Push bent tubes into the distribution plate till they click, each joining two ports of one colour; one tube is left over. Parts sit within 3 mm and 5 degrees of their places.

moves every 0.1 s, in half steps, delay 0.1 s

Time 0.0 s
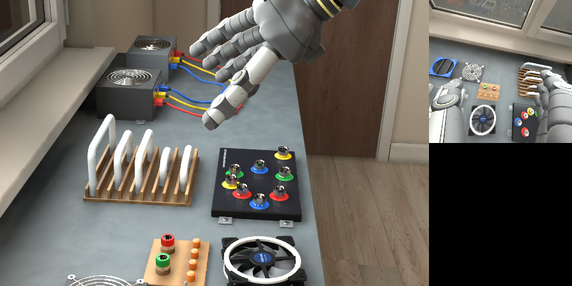C524 R500575468427568506498488599152t500408676i530590678m500590678r470590678e592427504

hold
B495500500
B482500500
B465500500
B453500500
B449500500
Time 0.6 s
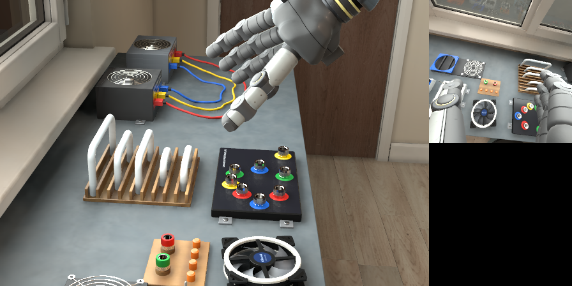C524 R512575468427568506498488599152t500408676i530590678m500590678r470590678e604427504

B453500500
B463500500
B480500500
hold
hold
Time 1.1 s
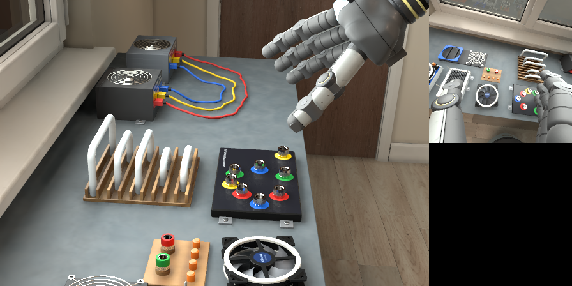C524 R528574468427568506498488599152t500408676i530590678m500590678r470590678e620427503

hold
hold
hold
hold
hold
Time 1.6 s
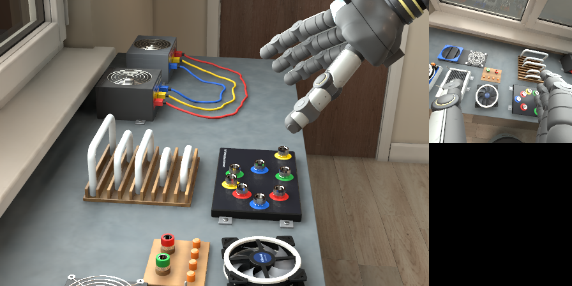C524 R527575468427568506498488599152t500408676i530590678m500590678r470590678e619427503

R497504509
R493508522497502499500t500504500i500496500m500496500r500496500
R489514537494506499500t500507500i500493500m500493500r500493500
R487518548489510498500t500510500i500490500m500490500r500490500
R484522555481518496500t500510499i500490499m500490499r500490499
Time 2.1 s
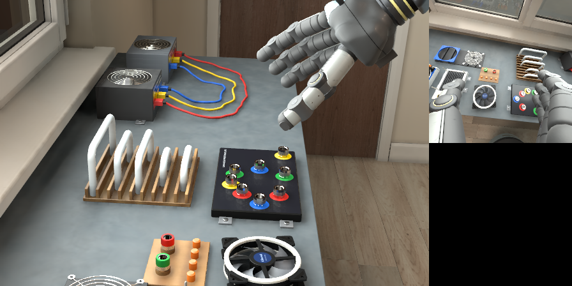C524 R525577474428569506501492600145t500415676i530583679m500583679r470583679e617428505

R482524559473526497500t500509499i500490499m500490499r500490499
R484522557471528496500t500507500i500490500m500490500r500490500
R486520554471528496500t500507500i500490500m500490500r500490500
R486518551471530496500t500507500i500489500m500489500r500489500
R485518549471530496500t500507500i500488500m500488500r500488500
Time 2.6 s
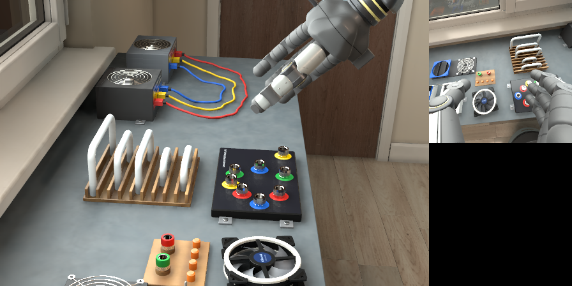C524 R521583488432573506526517595116t500426676i530566678m500566678r470566678e611429513

R484520550473530497500t500508499i500488500m500488500r500488500
R485520552473530497500t500508499i500489500m500489500r500489500
R485520549472530495500t500509500i500489500m500489500r500489500
R485518549472530495500t500509500i500489500m500489500r500489500
R484520550472530495500t500510500i500488500m500488500r500488500
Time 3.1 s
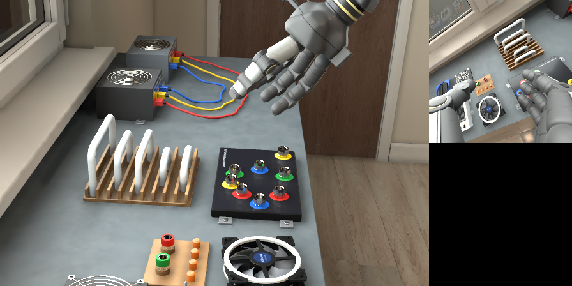C524 R517588501436577505551538577088t500438676i530549678m500549678r470549678e606431523

R483522549473532497500t500511500i500488500m500488500r500488500
R483522549473532497500t500511500i500488500m500488500r500488500
R483522546475532495500t500510500i500488500m500488500r500488500
R481524547475532495500t500511500i500488500m500488500r500488500
R480526545475532495500t500511500i500488500m500488500r500488500
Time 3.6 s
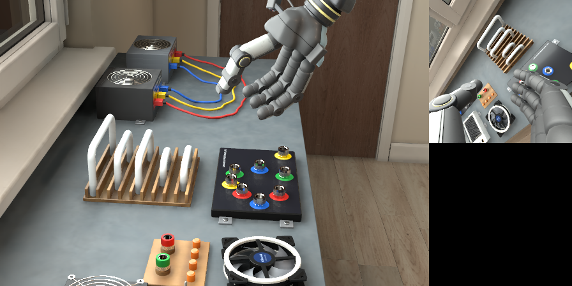C524 R513594513440580504571551549056t500452676i530531678m500531678r470531678e599435534

R480528545475532495500t500512500i500494500m500494500r500494500
R481528543475532495500t500512500i500495500m500495500r500495500
R480530541475534495500t500512500i500496500m500496500r500496500
R476534539477534494500t500512500
R471542539479532495500t500503499
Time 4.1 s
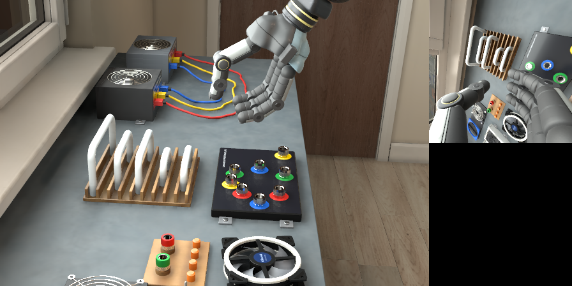C524 R508602524445584504583554513030t500469676i530522678m500522678r470522678e592441547

R469548539481528496500t500513496i500492498m500492498r500492498
R470548530486518497500t500502500i500499500m500499500r500499500
R473542521493510500500t500503500i500501500m500501500r500501500
R480530509t500500501i500501500m500501500r500501500
R485520503t500511496i500495498m500495498r500495498
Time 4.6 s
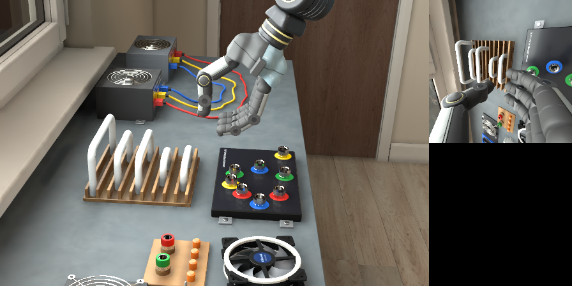C524 R501614531447585503585553494022t500475675i530520678m500520678r470520678e582452557

R494510502t500501501i500501501m500501501r500501501
Rt500503499i500499500m500499500r500499500
Rt500496502i500504501m500504501r500504501
hold
hold
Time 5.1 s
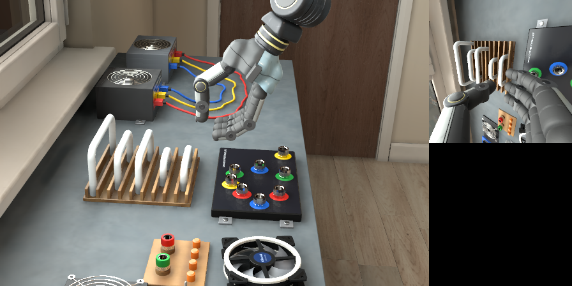C524 R500615531447585503585553495020t500477675i530521678m500521678r470521678e581453558

Rt500499501
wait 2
R492514498
R480530499499500498500
R467552498
R457562498501502497500
R462562497e449556494
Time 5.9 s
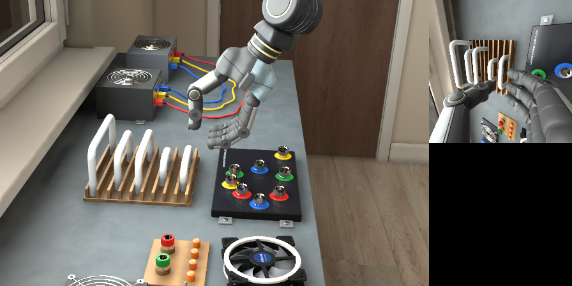C524 R495622531448585503585552494022t500476676i530521678m500521678r470521678e573462559

R468550500e460546498
R480534502e473534504
R487522502e483524504
R493512500
hold
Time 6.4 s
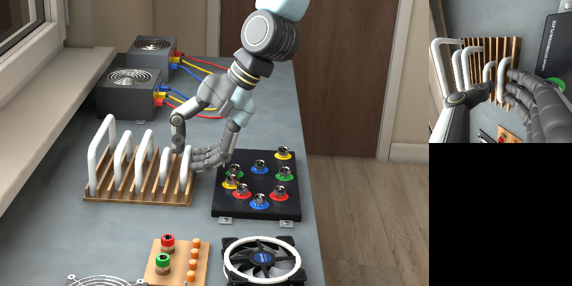C524 R489633531449586503586551494022t500476676i530521678m500521678r470521678e566470559

hold
hold
hold
Rt500504500i500497500m500497500r500497500
Rt500505500i500496500m500496500r500496500
Rt500505500i500496500m500496500r500496500
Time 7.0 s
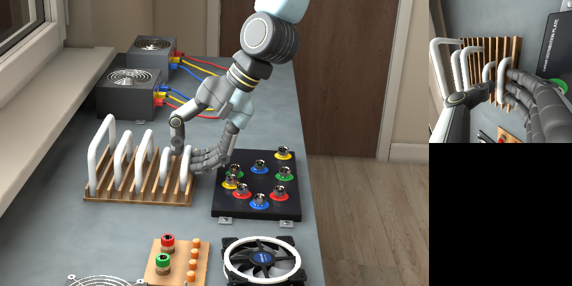C524 R488633531449586504585552494017t500479676i530519678m500519678r470519678e566470559

Rt500505500i500495500m500495500r500495500
Rt500505500i500495500m500496500r500496500
Rt500501500m500495500r500495500
Rt500506498i500498499m500498499r500497499
Rt500519491i500492496m500492496r500491496
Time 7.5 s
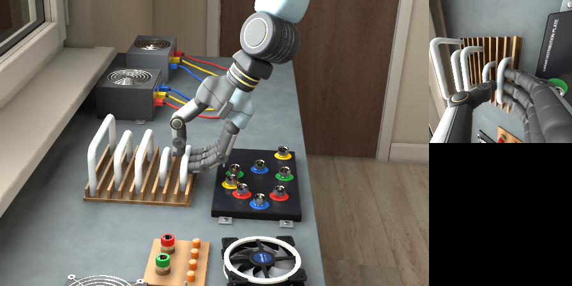C524 R488633531449586504585552494011t500481677i530515678m500515678r470516678e566470559

Rt500530484i500486494m500486494r500486494
Rt500532482i500484493m500484493r500483493
R500492500i500483493m500483493r500483493
R500476500
R504458499500496500500
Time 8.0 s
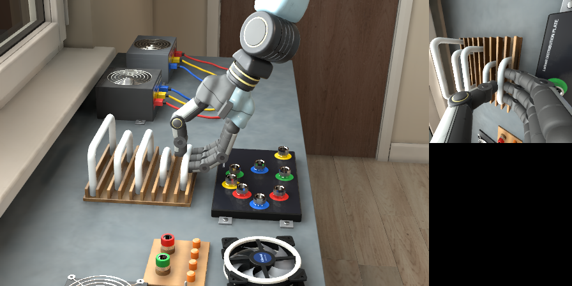C524 R488631531449586503586551494007t500484675i530515677m500515677r470515678e567468558

R514446500500486500500
R525450505500472500500
R535468508500458500500
R537484508500446500500
R539490507499440498500
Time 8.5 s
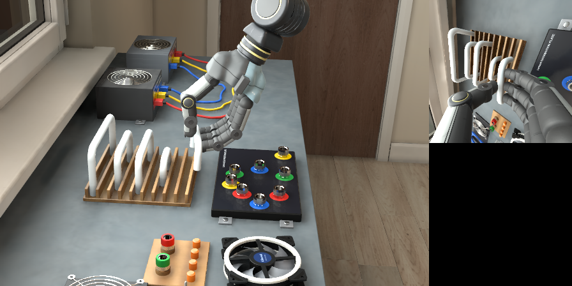C524 R495621531450586490584551518007t500484675i530515677m500515677r470515678e578461568

R539492507499440498500
R539494507498440501500
R539496507498440501500
R539498507497438499500
R539498504499438498500
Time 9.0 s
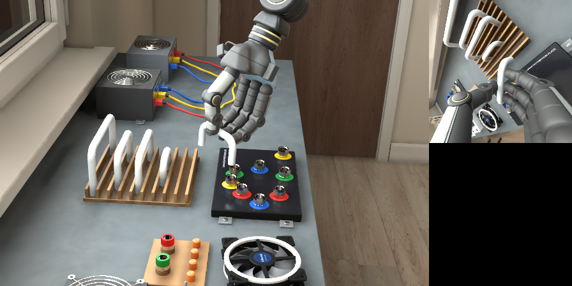C524 R505619532462586465563551558007t500484675i530515677m500515677r470515678e588464589

R538498505499440498500
R539498504499440498500e521534558
R538500505500440500500t500530484r500482492e515536553
R541504506500440500500e508536543
R544506504499442498500e504532534
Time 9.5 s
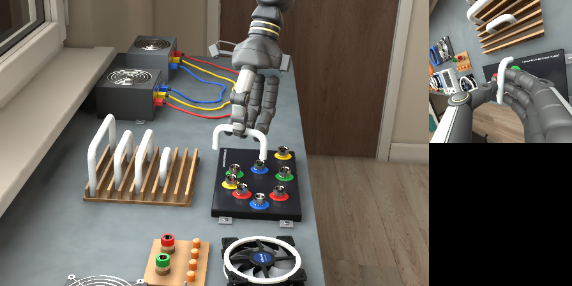C524 R516619533485586451524551583007t500484675i530515677m500515677r470515678e593471602

R543512502499454498500e500530524
R531518503499474498500e497522517
R520520501e494516509
R510514500e496508505
R504506499500500500500e498504501
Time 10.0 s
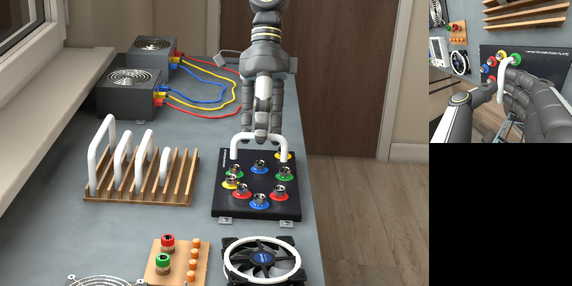C524 R524623533497586449506551586007t500484675i530515677m500515677r470515678e593476606

Re499502498
hold
R500500500
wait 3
R501502497502498499500
R501504494504498499500
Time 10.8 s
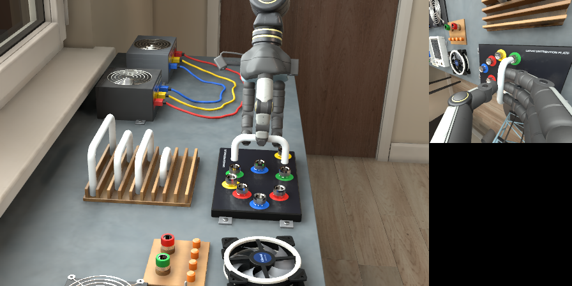C524 R524623533497586449506551586007t500484675i530515677m500515677r470515678e592476606

R501506494507498500500
R501506494507500500500
R501508497
R502510499
R501510502
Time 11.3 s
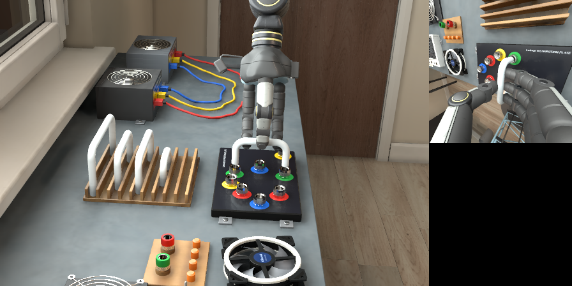C524 R524625532498588453506547588007t500484675i530515677m500515677r470515678e589475602

R500510500
R499512498
R500512500
R500510500
R500510500
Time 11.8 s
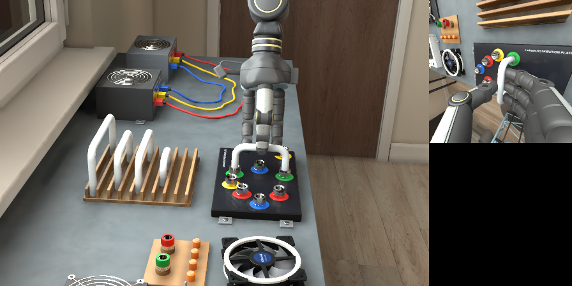C524 R524628532498588453506547588007t500484675i530515677m500515677r470515678e588477602

R500512500
R500512500
R502514499
R502518499
R500522500
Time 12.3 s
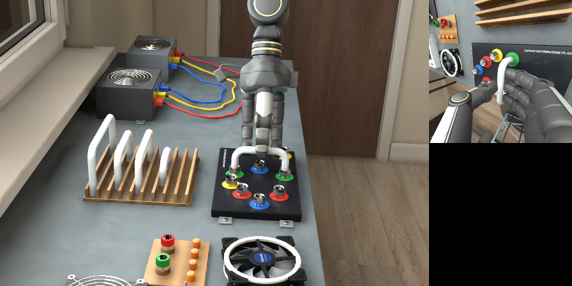C524 R524629532498588452505548588007t500484675i530514677m500514677r470514677e587478602

R500524500
R500500500t500531483r500484494
hold
hold
hold
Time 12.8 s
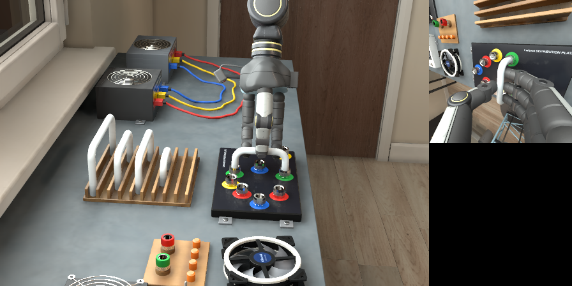C524 R524630532498588453506548588007t500483675i530514677m500514677r470515677e587478602

hold
hold
R502500499
R502498499
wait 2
Rt500516493i500492497m500492497r500491497
Rt500499500i500499500m500499500r500499500
Ri500501500m500501500r500501500
hold
Rt500500499i500501499m500501499r500501499
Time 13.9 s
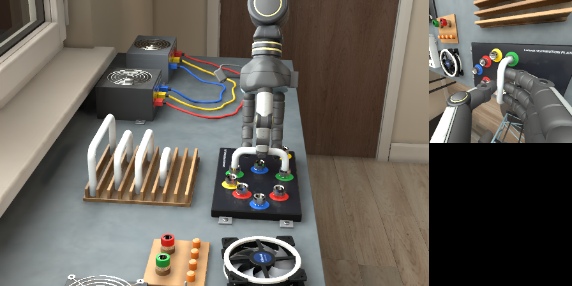C524 R524629532498588453506547588012t500481675i530516678m500516678r470517678e587477602

Rt500499500
Rt500496500i500503500m500503500r500503500
Ri500503500m500503500r500503500
Rt500498500
Rt500499500i500502500m500502500r500502500
Rt500499500
Ri500502500m500502500
Rr500501500
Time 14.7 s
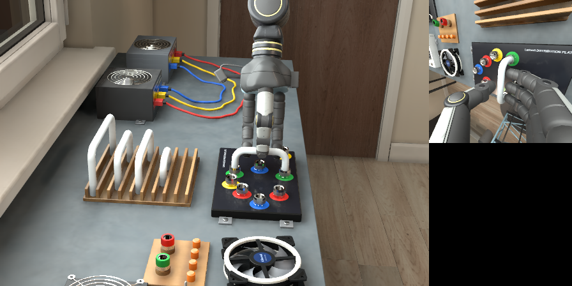C524 R524629532498588453506547588021t500477675i530521678m500521678r470521678e587477602

Rt500499501i500501501m500501501
hold
R499492506
R499478513
R490466517505492504500
R471464515514478513500
R456470506521466520500
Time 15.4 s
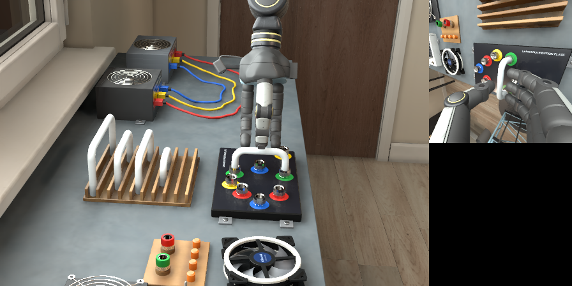C524 R522624535497590456498544590022t500476676i530522678m500522678r470521678e589472599

R456480499526458523500
R458488495529456524500
R458492492529456524500e473466426
R460496491529456524500e475470425
R461498493530456526500e476468419
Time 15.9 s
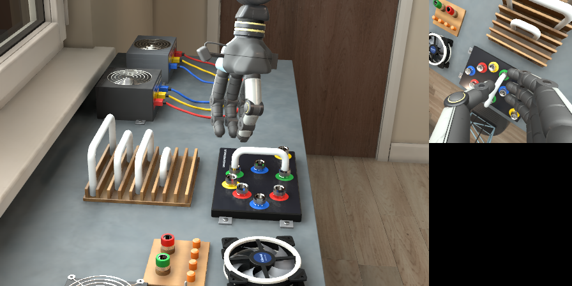C524 R510621535491597476456518588022t500476676i530522678m500522678r470522678e583464582

R463498492530456526500
R460498491530456526500
R464498493527460525500
R467496494525464522500e485476408
R472498495524468520500e487480411
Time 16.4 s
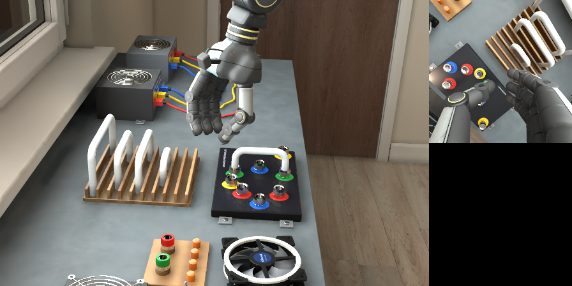C524 R500620534475597493426486565022t500476676i530522678m500522678r470522678e578457561

R475500495519472516500e488484413
R482500495514478513500e489486418
R485498496512482511500e490488419
R486500497512484511500e491492414
R486500497512484511500e492496404
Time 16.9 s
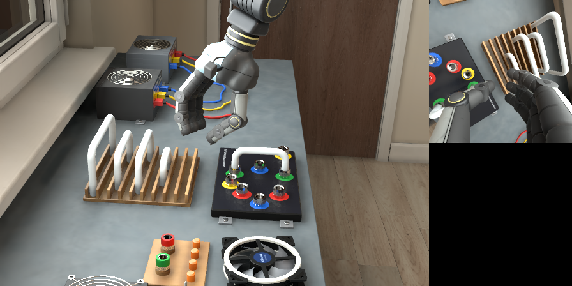C524 R495620533465594499417469546022t500476676i530522678m500522678r470522678e575454541

R486502497511484509500e493500398
R486500497511484509500e491502396
R486502497511484509500e493508398
R484500499511484509500e493512398
R485500496511484509500e495516409
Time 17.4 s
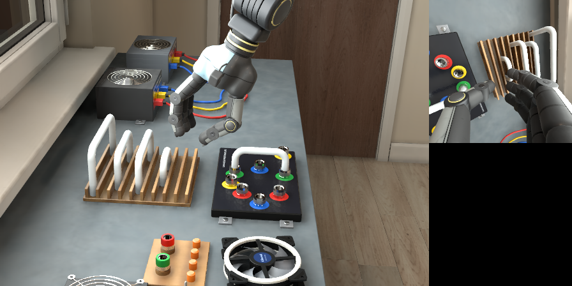C524 R491621532457590502414459530022t500476676i530522678m500522678r470522678e573456518

R482500498512484511500e494520414
R472506498515476514500e487534407
R458512495519470516500e481550399
R458518495516478513500e480550422
R469522497508490509500
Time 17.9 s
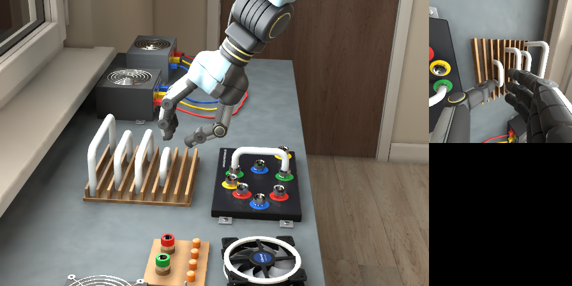C524 R483622531447585503415447507022t500476676i530522678m500522678r470522678e569464498

R484514501
R496508501
hold
hold
hold
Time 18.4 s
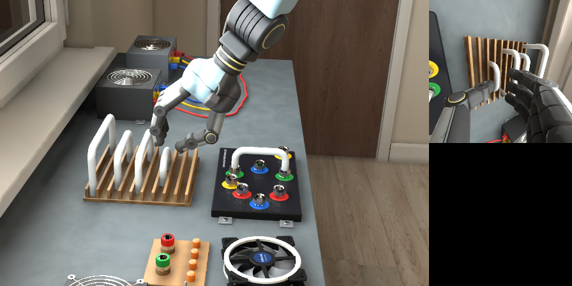C524 R480624532446584504416446506022t500476676i530522678m500522678r470522678e568467495

R497510502
R493522505
R491530504
R490530502
R493524500
R496520501
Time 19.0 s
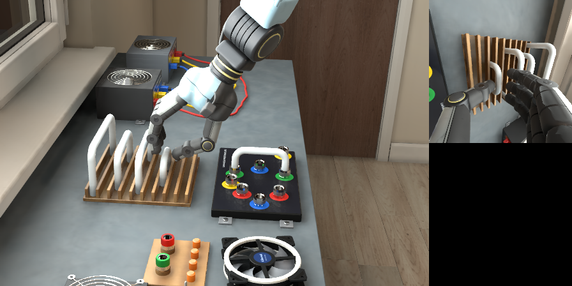C524 R479630532446584504416446506022t500476676i530522678m500522678r470522678e564473494

R497510499
hold
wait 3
Rt500504500i500496500m500496500r500497501
Rt500506500i500494500m500494500r500496501
Ri500494500m500494500r500495500
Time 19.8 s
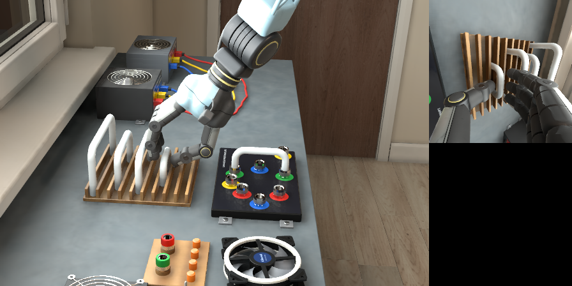C524 R478632532446584504416446506019t500478676i530520679m500520679r470521678e563475494

Rt500506500i500494500m500494500r500494500
Rt500506500i500494500m500494500r500494500
Rt500500499i500494499m500499499r500494499
Ri500499499r500494499
Rt500509496i500496498m500493497r500496498
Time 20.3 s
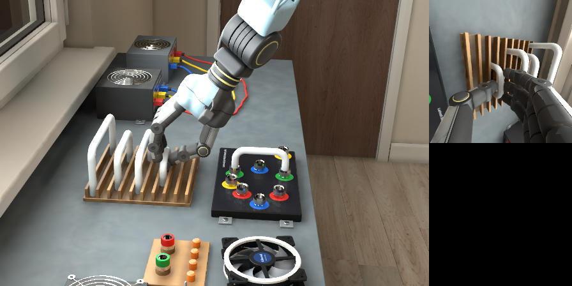C524 R478632532446584504416446506011t500481677i530513679m500516679r470513679e563475494

Rt500522491i500490496m500487496r500492496
Rt500533483i500484493m500482493r500486493
R500492500t500534481i500482492m500480492r500483492
R501474502t500533482
R506456498500504500500
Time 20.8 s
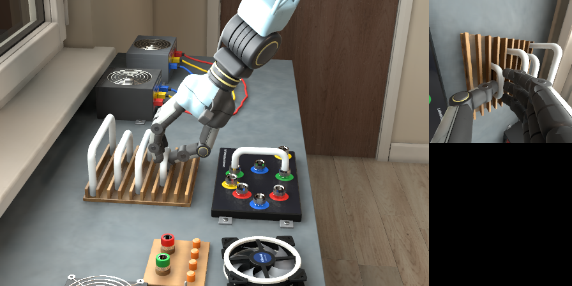C524 R478631532446584504416446506007t500484675i530512678m500515678r470512678e564473494

R519444492501512502500
R532450483501522502500m500479491
R537468477503534501500
R539484475503542501500
R541494474503548501500
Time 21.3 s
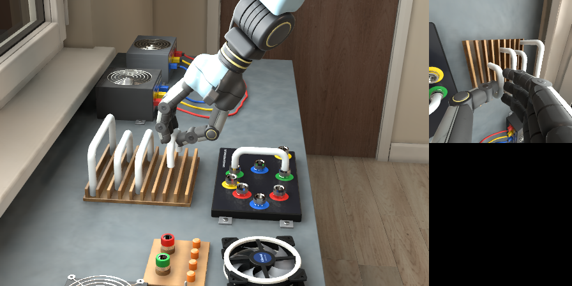C524 R484620529446583514419445521007t500485675i530512678m500515679r470512678e575465482

R543496475503550501500
R543498475504552502500
R547498473504556502500
R549498469504560502500
R549498469504562502500
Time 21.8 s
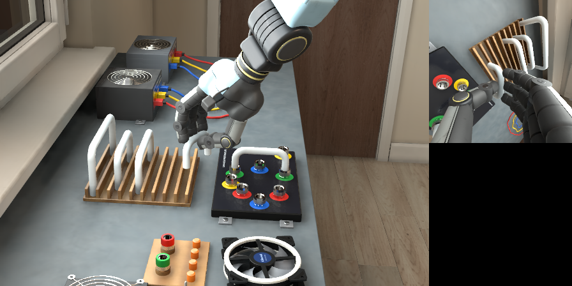C524 R496619523458582538438443553007t500485675i530512678m500515679r470512678e587472457

R548498471506562501500
R548498471506562501500e536546429
R547498473506562501500
R547500473504562502500
R550504470504560502500
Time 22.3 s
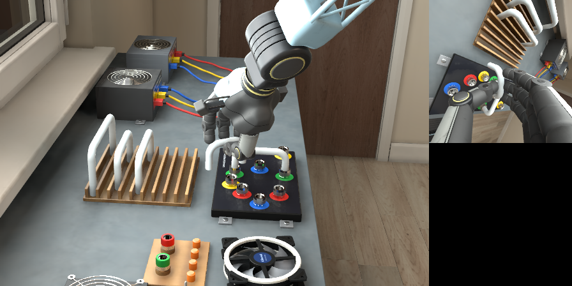C524 R509618517483580557475440576007t500485675i530512678m500515679r470512678e595482440

R557508470503556501500
R554514472503544501500
R538520481502526499500
R520520491
R509514499
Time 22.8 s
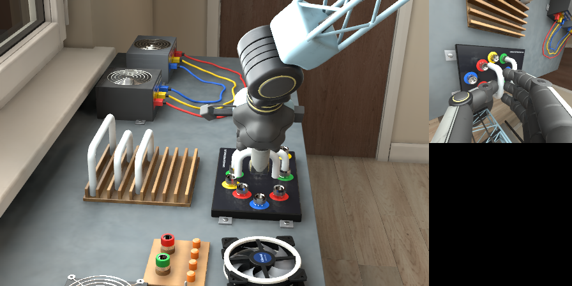C524 R522621510504579561505438579007t500485675i530512678m500515679r470512678e597489434

R504506499
hold
hold
hold
R500500500
hold
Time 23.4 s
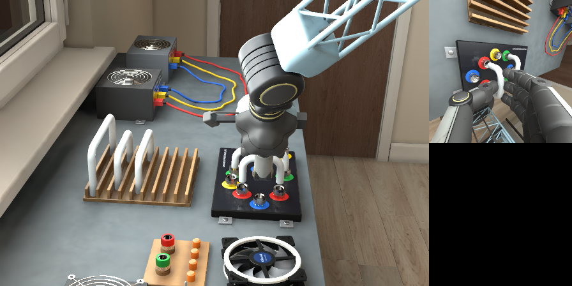C524 R522623510504579561505438579007t500485675i530512678m500515679r470512678e597490434

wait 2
R501502502498500501500
R501502502495502503500
R502502503494502502500
R502502503494500502500
R501506502
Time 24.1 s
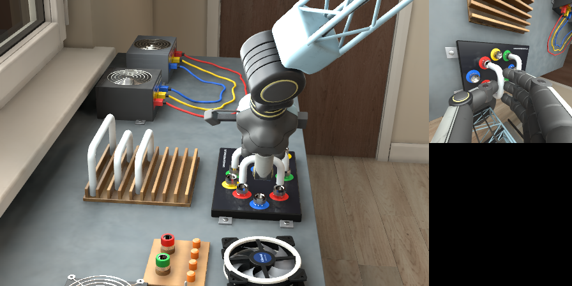C524 R523623510504581559506441581007t500485675i530512678m500515679r470512678e596487435

R500508500498500501500
R500510500
R500512500
R500512500
R500510500
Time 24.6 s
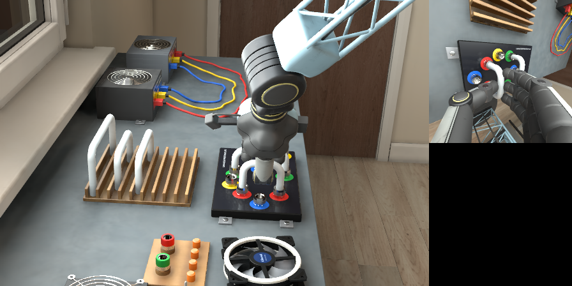C524 R523626510503581558506442581007t500485675i530512678m500515679r470512678e595489435

R500510500
R500512500
R500512500
R500512500
R500512500
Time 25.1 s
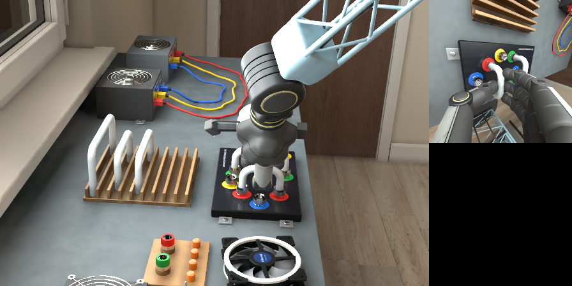C524 R523628510503581558506442581007t500485675i530512678m500515679r470513678e595491435

R500516500t500531483i500481492m500478491r500482492
R501520502
R501524502
R500528500
R500500500
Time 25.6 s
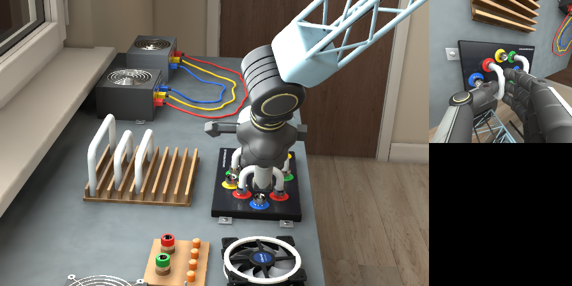C524 R522629510503581559506441581007t500487675i530514678m500517679r470514678e594492434

hold
hold
Rt500531482i500481492m500479491
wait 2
R501500502
R501498502
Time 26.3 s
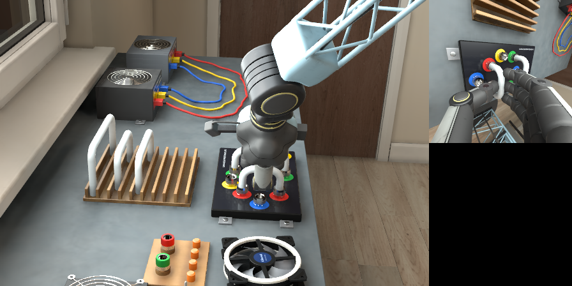C524 R523629510503581558506442581007t500486675i530513678m500516679r470513678e595491435

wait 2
Rt500517492i500491496m500489496r500491496
Rt500501500i500500501m500500501r500500501
Rt500499500i500501500m500501500r500501500
hold
Rt500500499i500501499m500501499r500501499
Rt500500499
Rt500496500i500506500m500505500r500505500
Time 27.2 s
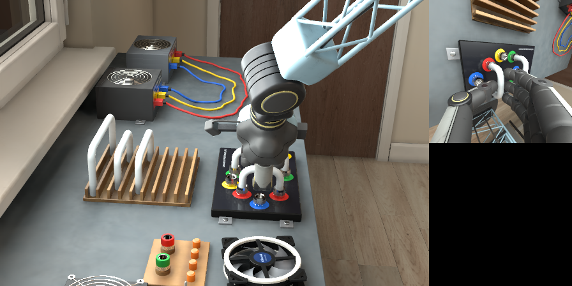C524 R523628510503581558506442581012t500482676i530515678m500518679r470515678e595491435

Rt500493500i500508500m500505500r500506500
Rt500492500i500506500
Rt500496500m500501499
Rt500499500
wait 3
R499484496
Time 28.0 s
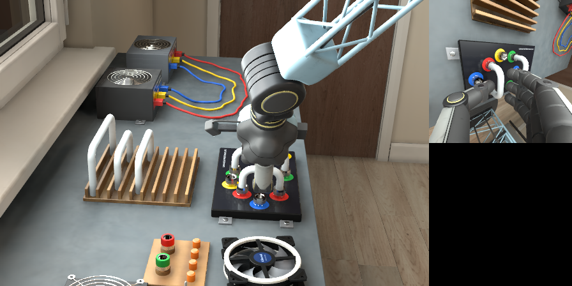C524 R523629510503581558506442581022t500476676i530522678m500522678r470521678e595491435

R494468492500498500500
R474456498498484501500
R452456511499468498500
R441466524499454498500
R443480527499446498500
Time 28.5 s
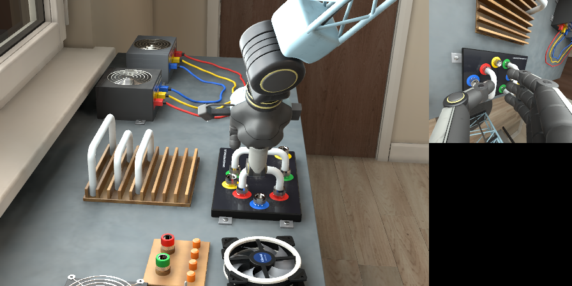C524 R514619511492582557489443581022t500476676i530522678m500522678r470521678e596482439

R447490529500442500500
R447492529500440500500
R447494529498440501500
R446492530497440499500
R447492532497440499500
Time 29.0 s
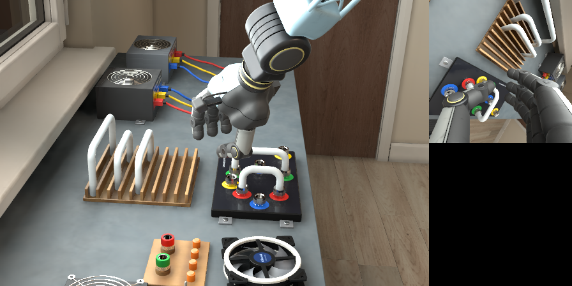C524 R500617518466583545449444565022t500476676i530522678m500522678r470521678e590473452

R447492532497442499500
R448492531498444501500
R448492531498444501500e456464608
R452494529497446499500e458470607
R452494529497448499500e461478605
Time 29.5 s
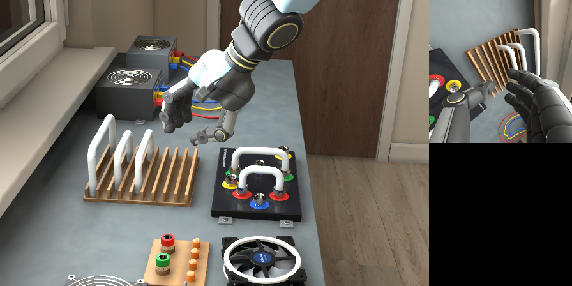C524 R486615526450583523424444533022t500476676i530522678m500522678r470521678e579463477

R449496528497450499500e460488601
R440502532497454499500e455502600
R441510534498462497500e454514588
R454520525499478498500e462520565
R473520514e475518534
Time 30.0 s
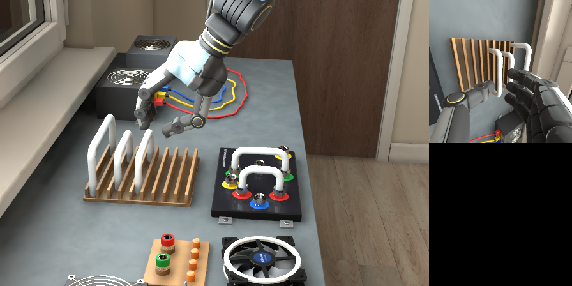C524 R472617532446584504416446505022t500476676i530522678m500522678r470521678e569464499

R488512504e487512509
Re494506499
R500500500
hold
hold
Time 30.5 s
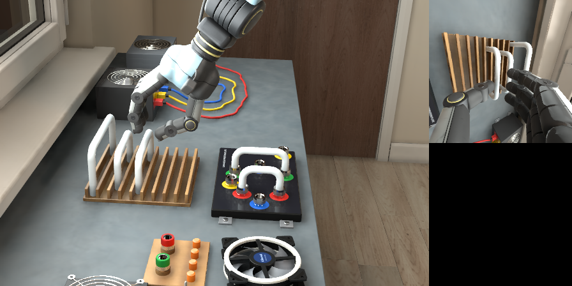C524 R470618533446584504416446505022t500476676i530522678m500522678r470521678e567466500

hold
R496512501
R491524501
R491532501
R491530501498500501500e483530485
R494524502e485528486
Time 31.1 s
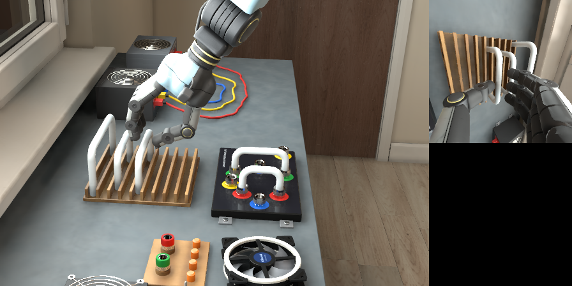C524 R469624533446584503416446505022t500476676i530522678m500522678r470521678e564471498

R494520502e489520488
Re493512493
hold
hold
hold
R500500500
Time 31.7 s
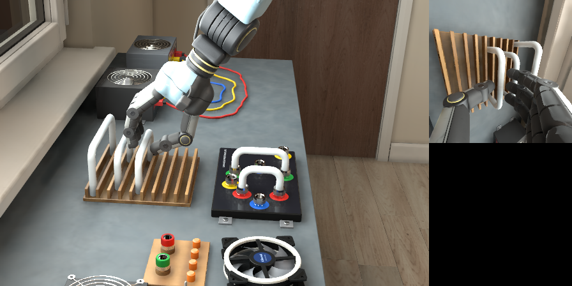C524 R468627533445584503416445505022t500476676i530522678m500522678r470521678e562474497

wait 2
R500502500t500503500i500496500m500497500r500497500
Rt500504500i500495500m500495500r500496500
Rt500504500i500495500r500496500
Rt500504500i500495500m500495500r500496500
R500500500t500504500i500495500m500495500r500496500
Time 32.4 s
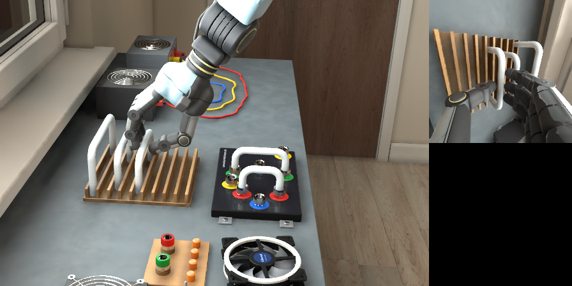C524 R468627533445584503416445505013t500480675i530516678m500517678r470517678e562474497

Rt500504500i500495500m500495500r500496500
Rt500499500i500499500m500499500r500501500
Rt500511495i500493497m500494497r500495498
Rt500523489i500487494m500488495r500488495
R500498500t500532483i500482492m500483493r500483493
R500484500m500484493
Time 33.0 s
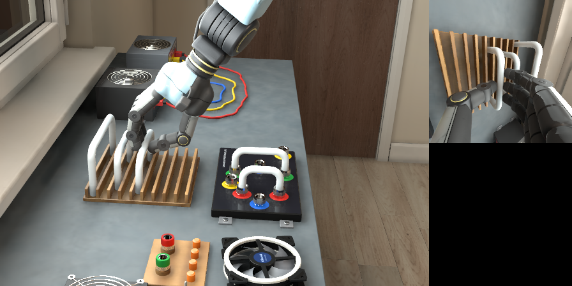C524 R468627533445584503416445506008t500482675i530514678m500514678r470514677e562474497

R503468501i500482492m500483493
R512452499r500484493
R525444495
R555454488
R584470481e551462447
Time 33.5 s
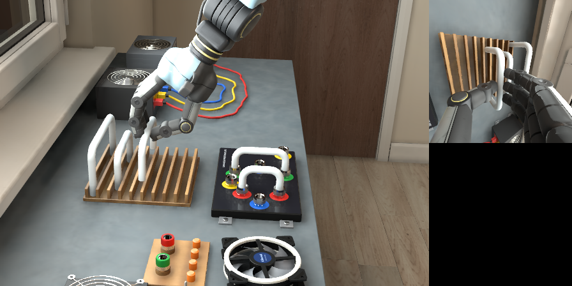C524 R471617532445584503417445506007t500483675i530514678m500514678r470514677e570463499

R601484477
R604492474
R604494479
R604496479e548486433
R605496476501500502500e548490433
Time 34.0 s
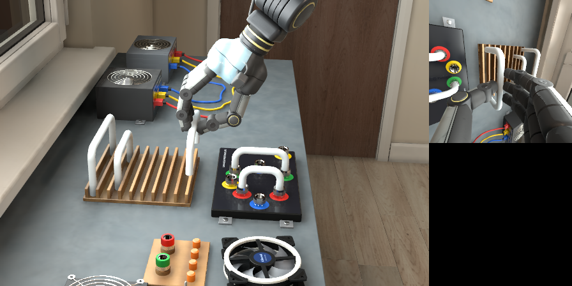C524 R497613527445583503417445506007t500483675i530514678m500514678r470514677e583457482

R602498475e547490441
R597504479
R588512480
R561518487
R533522494
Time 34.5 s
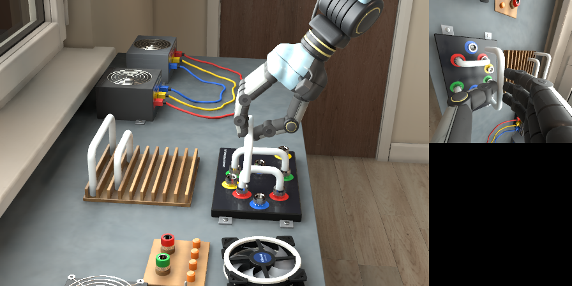C524 R522614521444583503417444505007t500483675i530514678m500514678r470514677e591457469

R512518499
R504510499
R503502498
hold
hold
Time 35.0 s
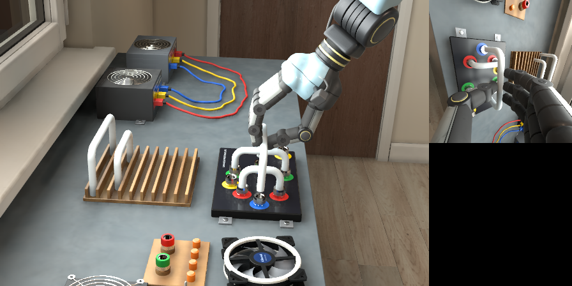C524 R525617520444583503417444505007t500483675i530514678m500514678r470514677e590459467

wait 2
R498502501
R497504502501502497500
R497506502499502496500
R497506502
R498506504499500498500
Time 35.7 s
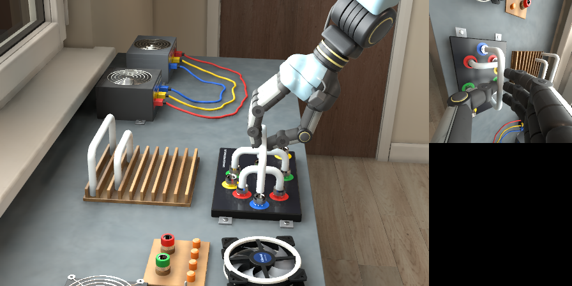C524 R524618521446584504416446506007t500483675i530514678m500514678r470514677e589459469

R498508501
R498510501e493512493
R500512500e493514490
R500510500e492512491
R501510502e493510493
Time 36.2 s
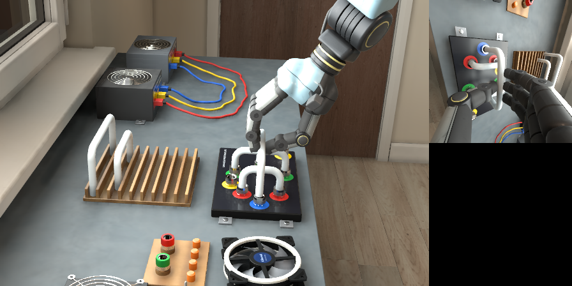C524 R524620521446584503416446506007t500483675i530514678m500514678r470514677e587461468

R501510502e493512493
R500512500e493512493
R500510500e493510493
R500510500e492512496
R500510500e494510495
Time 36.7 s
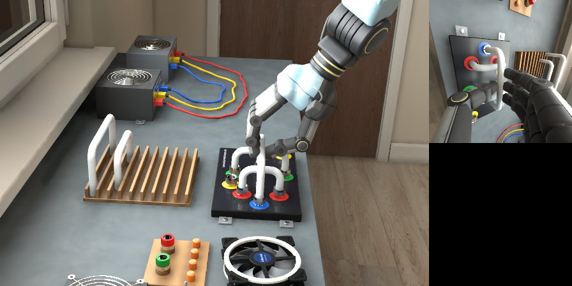C524 R524623521446584503416446506007t500483675i530514678m500514678r470514677e585464466

R500512500e491512494
R500516500e490516492
R500520500e488518494
R500500500e502496503
hold
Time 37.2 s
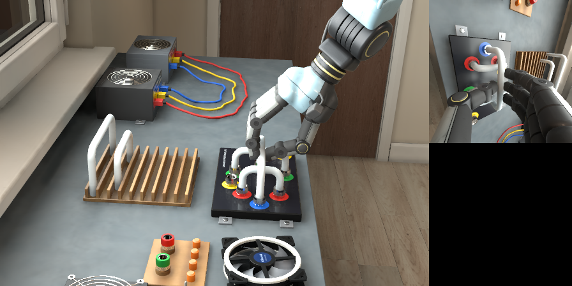C524 R524624521446584503416446506007t500484674i530514678m500515678r470515677e585465466

hold
hold
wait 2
R500498500
R500496500
hold
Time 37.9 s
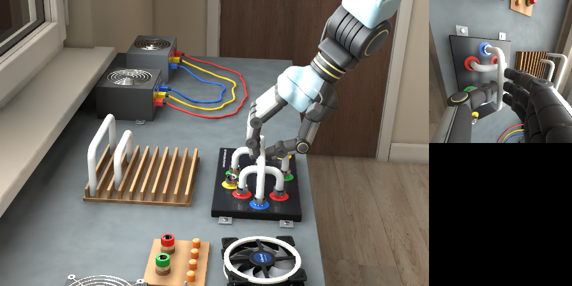C524 R524623521446584503416446506007t500483674i530514678m500514678r470514677e585464466

R500496500
hold
hold
R500500500
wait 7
Rt500522490i500488496m500488496r500489496
Rt500507498i500496499m500496499r500497499
Rt500499500i500501500m500501500r500501500
hold
Rt500500499
Rt500500499i500501500m500501500r500501500
Rt500497500i500503500m500503500r500503500
Rt500497500i500504500m500504500r500504500
Rt500497500i500503500r500503500
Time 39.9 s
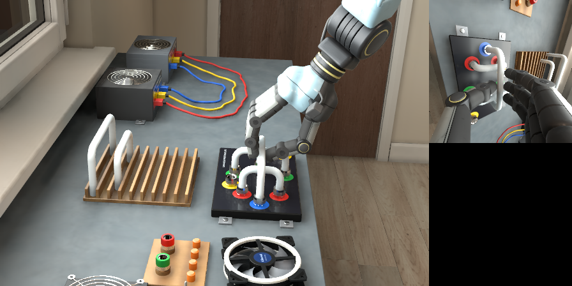C524 R524623521446584503416446506015t500479675i530518678m500518678r470518678e585464466

Ri500503500m500503500
Rt500499501r500501500
Rt500499501i500502500r500501500
Rm500501500r500501500
hold
Rt500499500r500501500
R501496502
R506480501
R501462502
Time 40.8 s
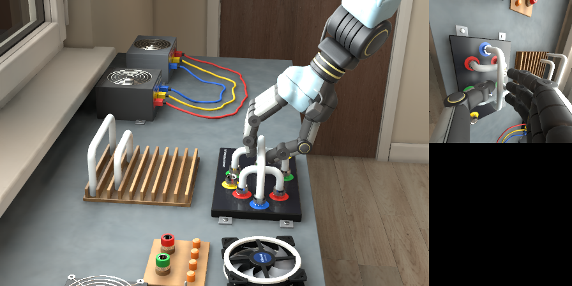C524 R524623521446584503416446506022t500476676i530521678m500521678r470521678e586463467

R473452507
R437454514501500497500
R410468518e489468568
R388478524499500498500t500508499e469490568
R370490530t500522497e455508565
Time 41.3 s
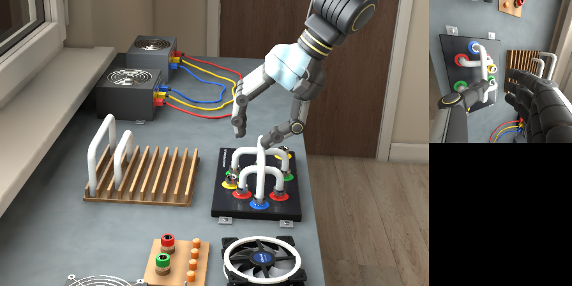C524 R515612522450587503414450506047t500451679i530521678m500521678r470521678e589450485

R356496534502500506500t500540495e446528545
R356504539501500509500t500560494e442550504
R394526520t500531495e442560477
R423500505501498504500t500505499e464534498
R435490508t500495502e474516523
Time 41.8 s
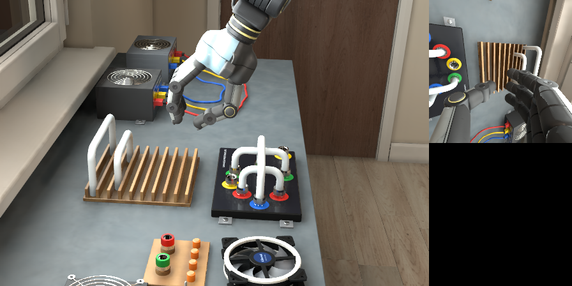C524 R485611529452588503413452506016t500482674i530521678m500522678r470522678e577454501

R435494511e478516520
R435494511501500502500e477528492
R426490512502500499500e472544459
R415490515501498497500e466554451
R408496518
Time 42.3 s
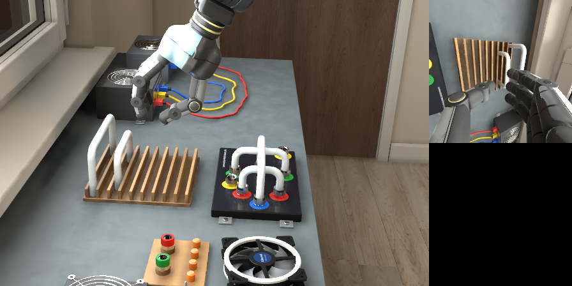C524 R468609532453588503412453506021t500477676i530521678m500522678r470522678e570464496

R407504521500500500500
R424514514
R451520507
R476516504
hold
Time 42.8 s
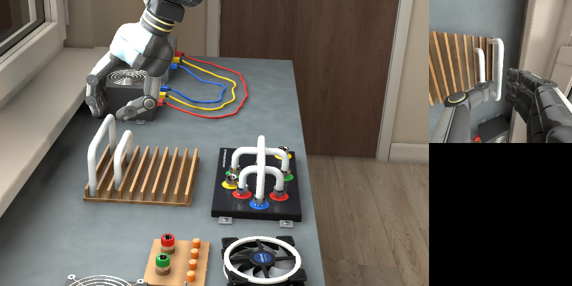C524 R450612535454589503411454505021t500477676i530521678m500522678r470522678e561477493

R500502500
hold
hold
hold
R496512501501500497500
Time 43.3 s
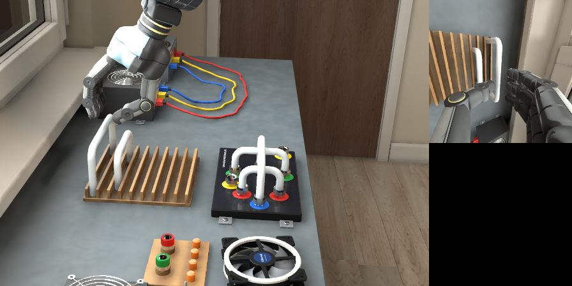C524 R449612535453588503412453505021t500477676i530521678m500522678r470522678e561477493

R491526501
R488536501
R488532501500502500500
R493528500
R494522499
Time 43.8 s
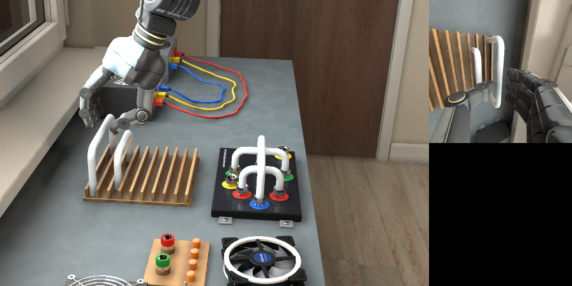C524 R447619536455589504411455506021t500477676i530521678m500522678r470522678e557484492

R498512501e494504512
hold
hold
hold
hold
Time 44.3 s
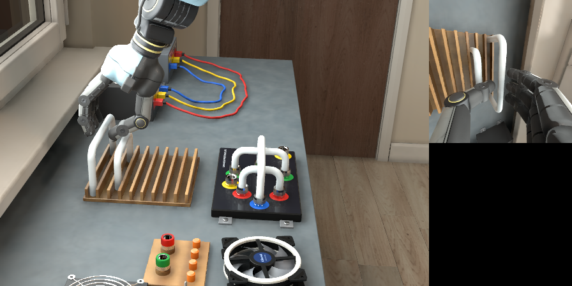C524 R447621536455589504411454506021t500477676i530521678m500522678r470522678e557484494

hold
Rt500504500i500496500m500496500r500497500
Rt500505500i500494500m500495500r500496500
Rt500505500m500495500r500496500
Rt500505500i500494500m500495500r500496500
Rt500505500i500494500m500495500r500496500
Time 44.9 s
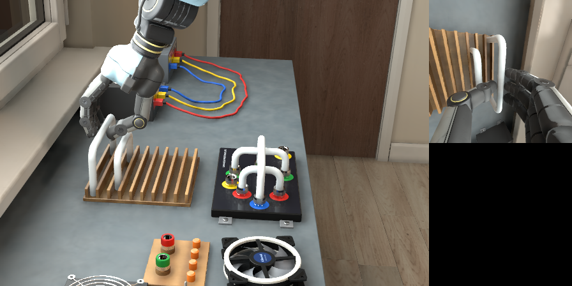C524 R447621536455589504411454506011t500482676i530516679m500516679r470517678e557484494

Rt500500499i500499500m500499500r500496501
Rt500502499i500498499m500498499r500500501
Rt500514494i500492496m500492497r500495497
Rt500526488i500485494m500486495r500488495
Rt500534481i500480491m500482492r500483492
R500490500t500533482i500481492m500482492
R500474500t500532482
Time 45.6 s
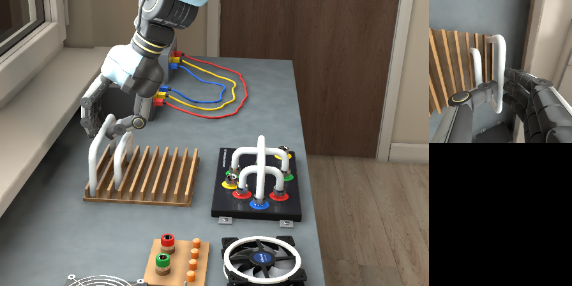C524 R447621536455589504411454506007t500484675i530514678m500515678r470515678e557484494

R510454500i500481492
R528442502499502498500
R556446503499508498500
R586466501500518500500
R609484502500526500500e557434480
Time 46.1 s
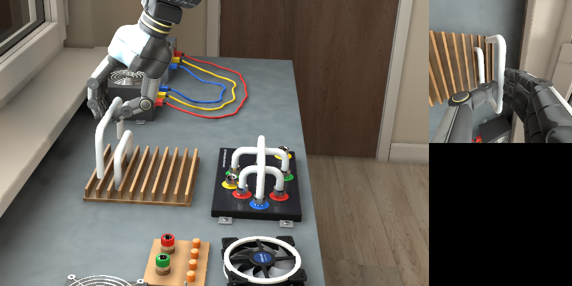C524 R455610536455589505411455510007t500484675i530514678m500515678r470515677e566472490

R616492502500530500500e558438479
R617494504500532500500e556446476
R617496504502532499500e554452472
R619498503502532499500e554458472
R617498504500534500500e553462475
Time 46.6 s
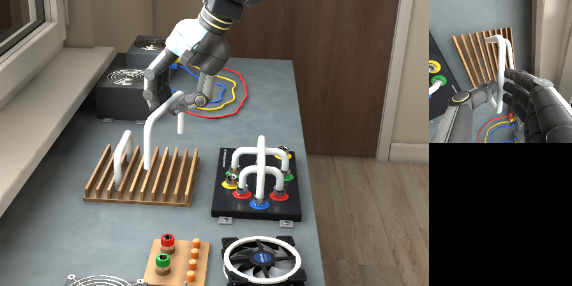C524 R484607537457588517418453533007t500484675i530514678m500515678r470515677e580457487

R617498504499534498500e551464479
R617498504499532498500e550466480
R605504505502526499500e543482463
R578508504502518499500e531504442
R557512502502510499500e518516441
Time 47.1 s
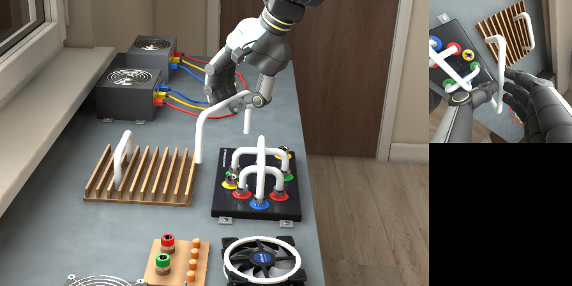C524 R512606538462588527429453553007t500484675i530514678m500515678r470515677e592450479

R548512503501508497500e513512459
R547510504500508500500e513508466
R539514500500506500500e507518461
R531522503e501534448
R517520500
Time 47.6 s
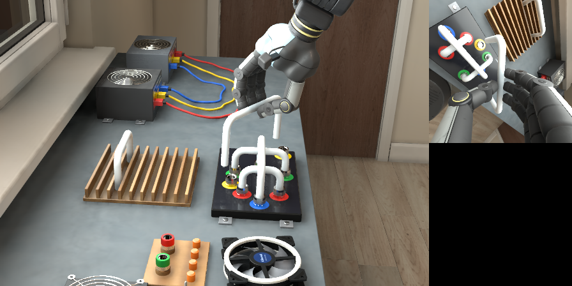C524 R524609538464588530433453558007t500484675i530514678m500515678r470515677e595455467

R508512502502500499500
hold
hold
hold
hold
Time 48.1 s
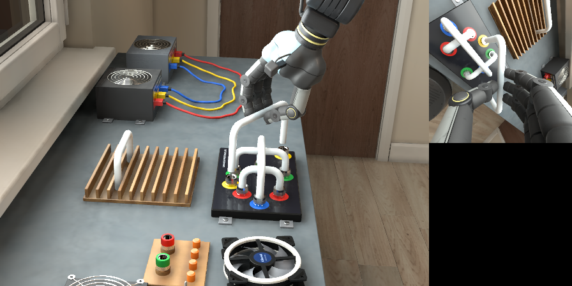C524 R525611538464588530433453557007t500484675i530514678m500515678r470515677e595457465

hold
hold
R500504500499500498500
R501506502496502498500
R499506503
R501506502499502498500
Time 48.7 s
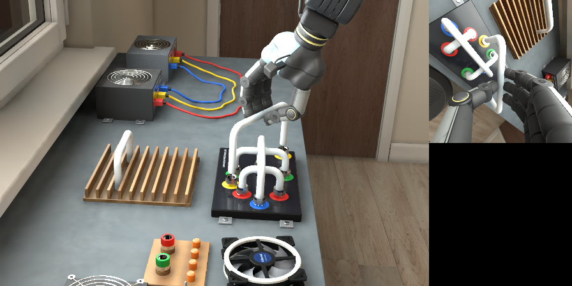C524 R525612539466589529433455559007t500484675i530514678m500515678r470515677e593456468

R502508499
R500510500
R500512500t500531483m500482492r500483492
R500510500
R500510500
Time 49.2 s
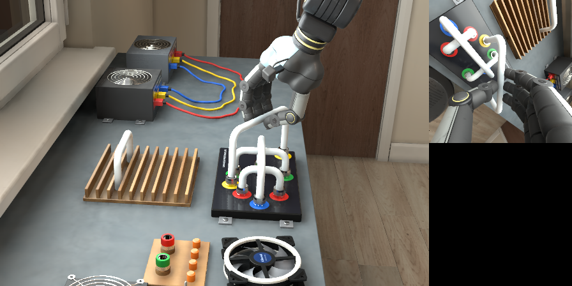C524 R525615538466589530433455559007t500484675i530514678m500514678r470515677e591459466

R500510500
R500512500
R500510500
R500510500
R500510500
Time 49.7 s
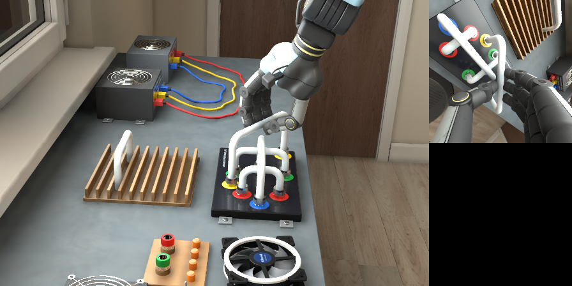C524 R525617539466589530433455559007t500484675i530514678m500515678r470515677e590463463

R502512499
R500516500e490522485
R500520500e489526484
R500500500500500500500t500531483r500483494
hold
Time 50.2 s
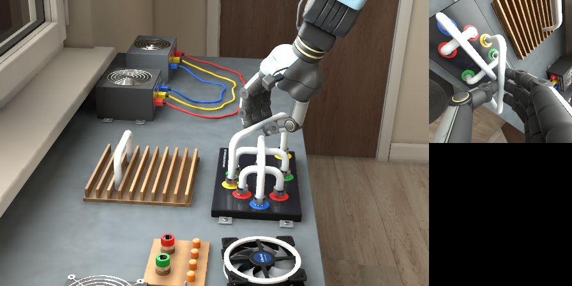C524 R525618539466589530433454559007t500485675i530515678m500515678r470516677e590464461

hold
hold
R500500500499500498500
hold
hold
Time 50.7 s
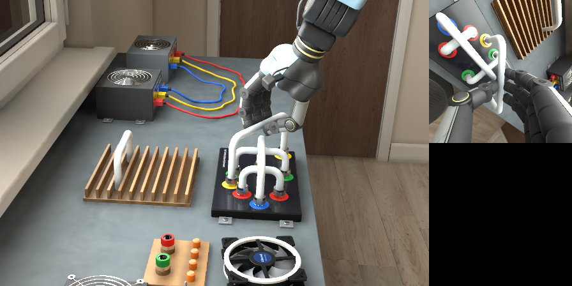C524 R525618539466589530433455559007t500485675i530515678m500515678r470516678e590463463

R500498500
R500496500
hold
hold
R500500500
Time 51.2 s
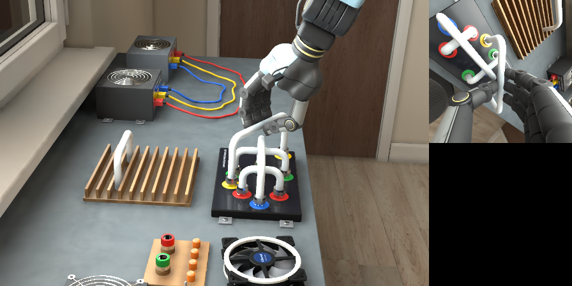C524 R525618539466589530433455559007t500484675i530514678m500515678r470515678e590463463

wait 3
Rt500521490i500488496m500488496r500489496
Rt500505498i500497499m500497499r500497499
Rt500499500i500501500m500501500r500501500
hold
Rt500500499i500501500m500501500r500501500
Rt500500499r500501500
Rt500497500i500503500m500503500r500504500
Rt500492500i500509499m500508499r500508499
Rt500487501i500511500m500511500r500510500
Rt500491500m500508500r500507500
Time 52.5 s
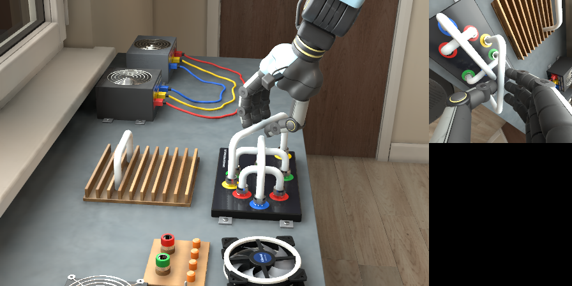C524 R525618539466589529433455559020t500478675i530521678m500521678r470522678e590463463

Rt500495500i500504500
hold
R502494499
R503478498
R507464495
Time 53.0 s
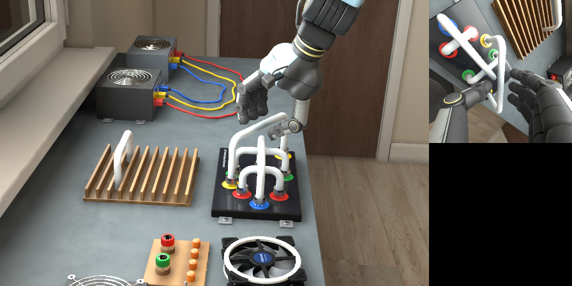C524 R526616538466589529433455559033t500471675i530527678m500527678r470527678e591460465

R511454495e535440547
R514452495e538432561
R514450495e540424589
R514450500
R514450500
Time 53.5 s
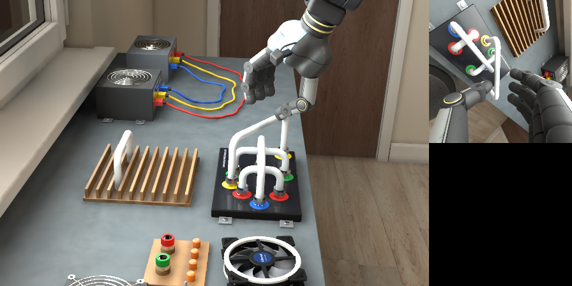C524 R529604537466589529433455559033t500471675i530527678m500528678r470528678e601442483

R516452499
R519452499e548448586
R524442500e562450572
R528430498
R527436501
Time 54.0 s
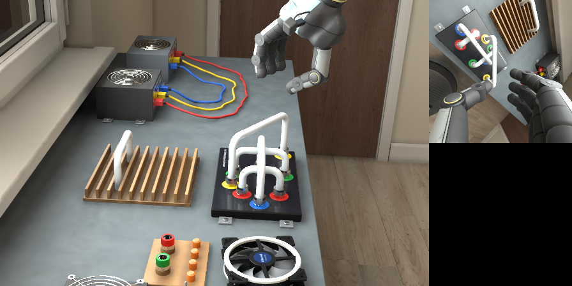C524 R534589536466589529433455559033t500471675i530527678m500528678r470528678e616428505

R518454502
R509476499
hold
hold
hold
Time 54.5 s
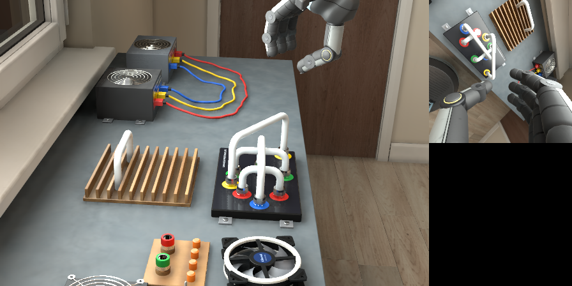C524 R537582537466589529433455559033t500471675i530527678m500528678r470528678e624424512

hold
hold
hold
hold
hold
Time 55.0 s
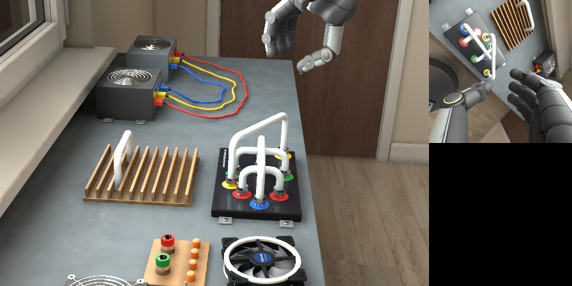C524 R537582537466590529433455559033t500471675i530527678m500528678r470528678e624424512

hold
hold
hold
hold
hold
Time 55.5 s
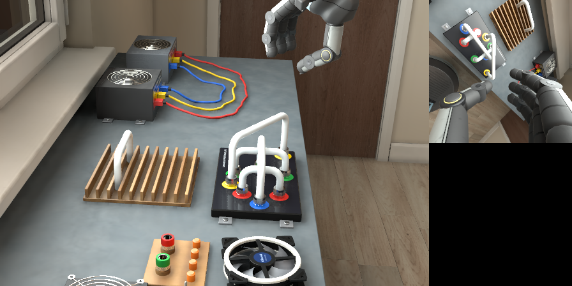C524 R537582537466590529433455559033t500471675i530527678m500528678r470528678e624424512

done
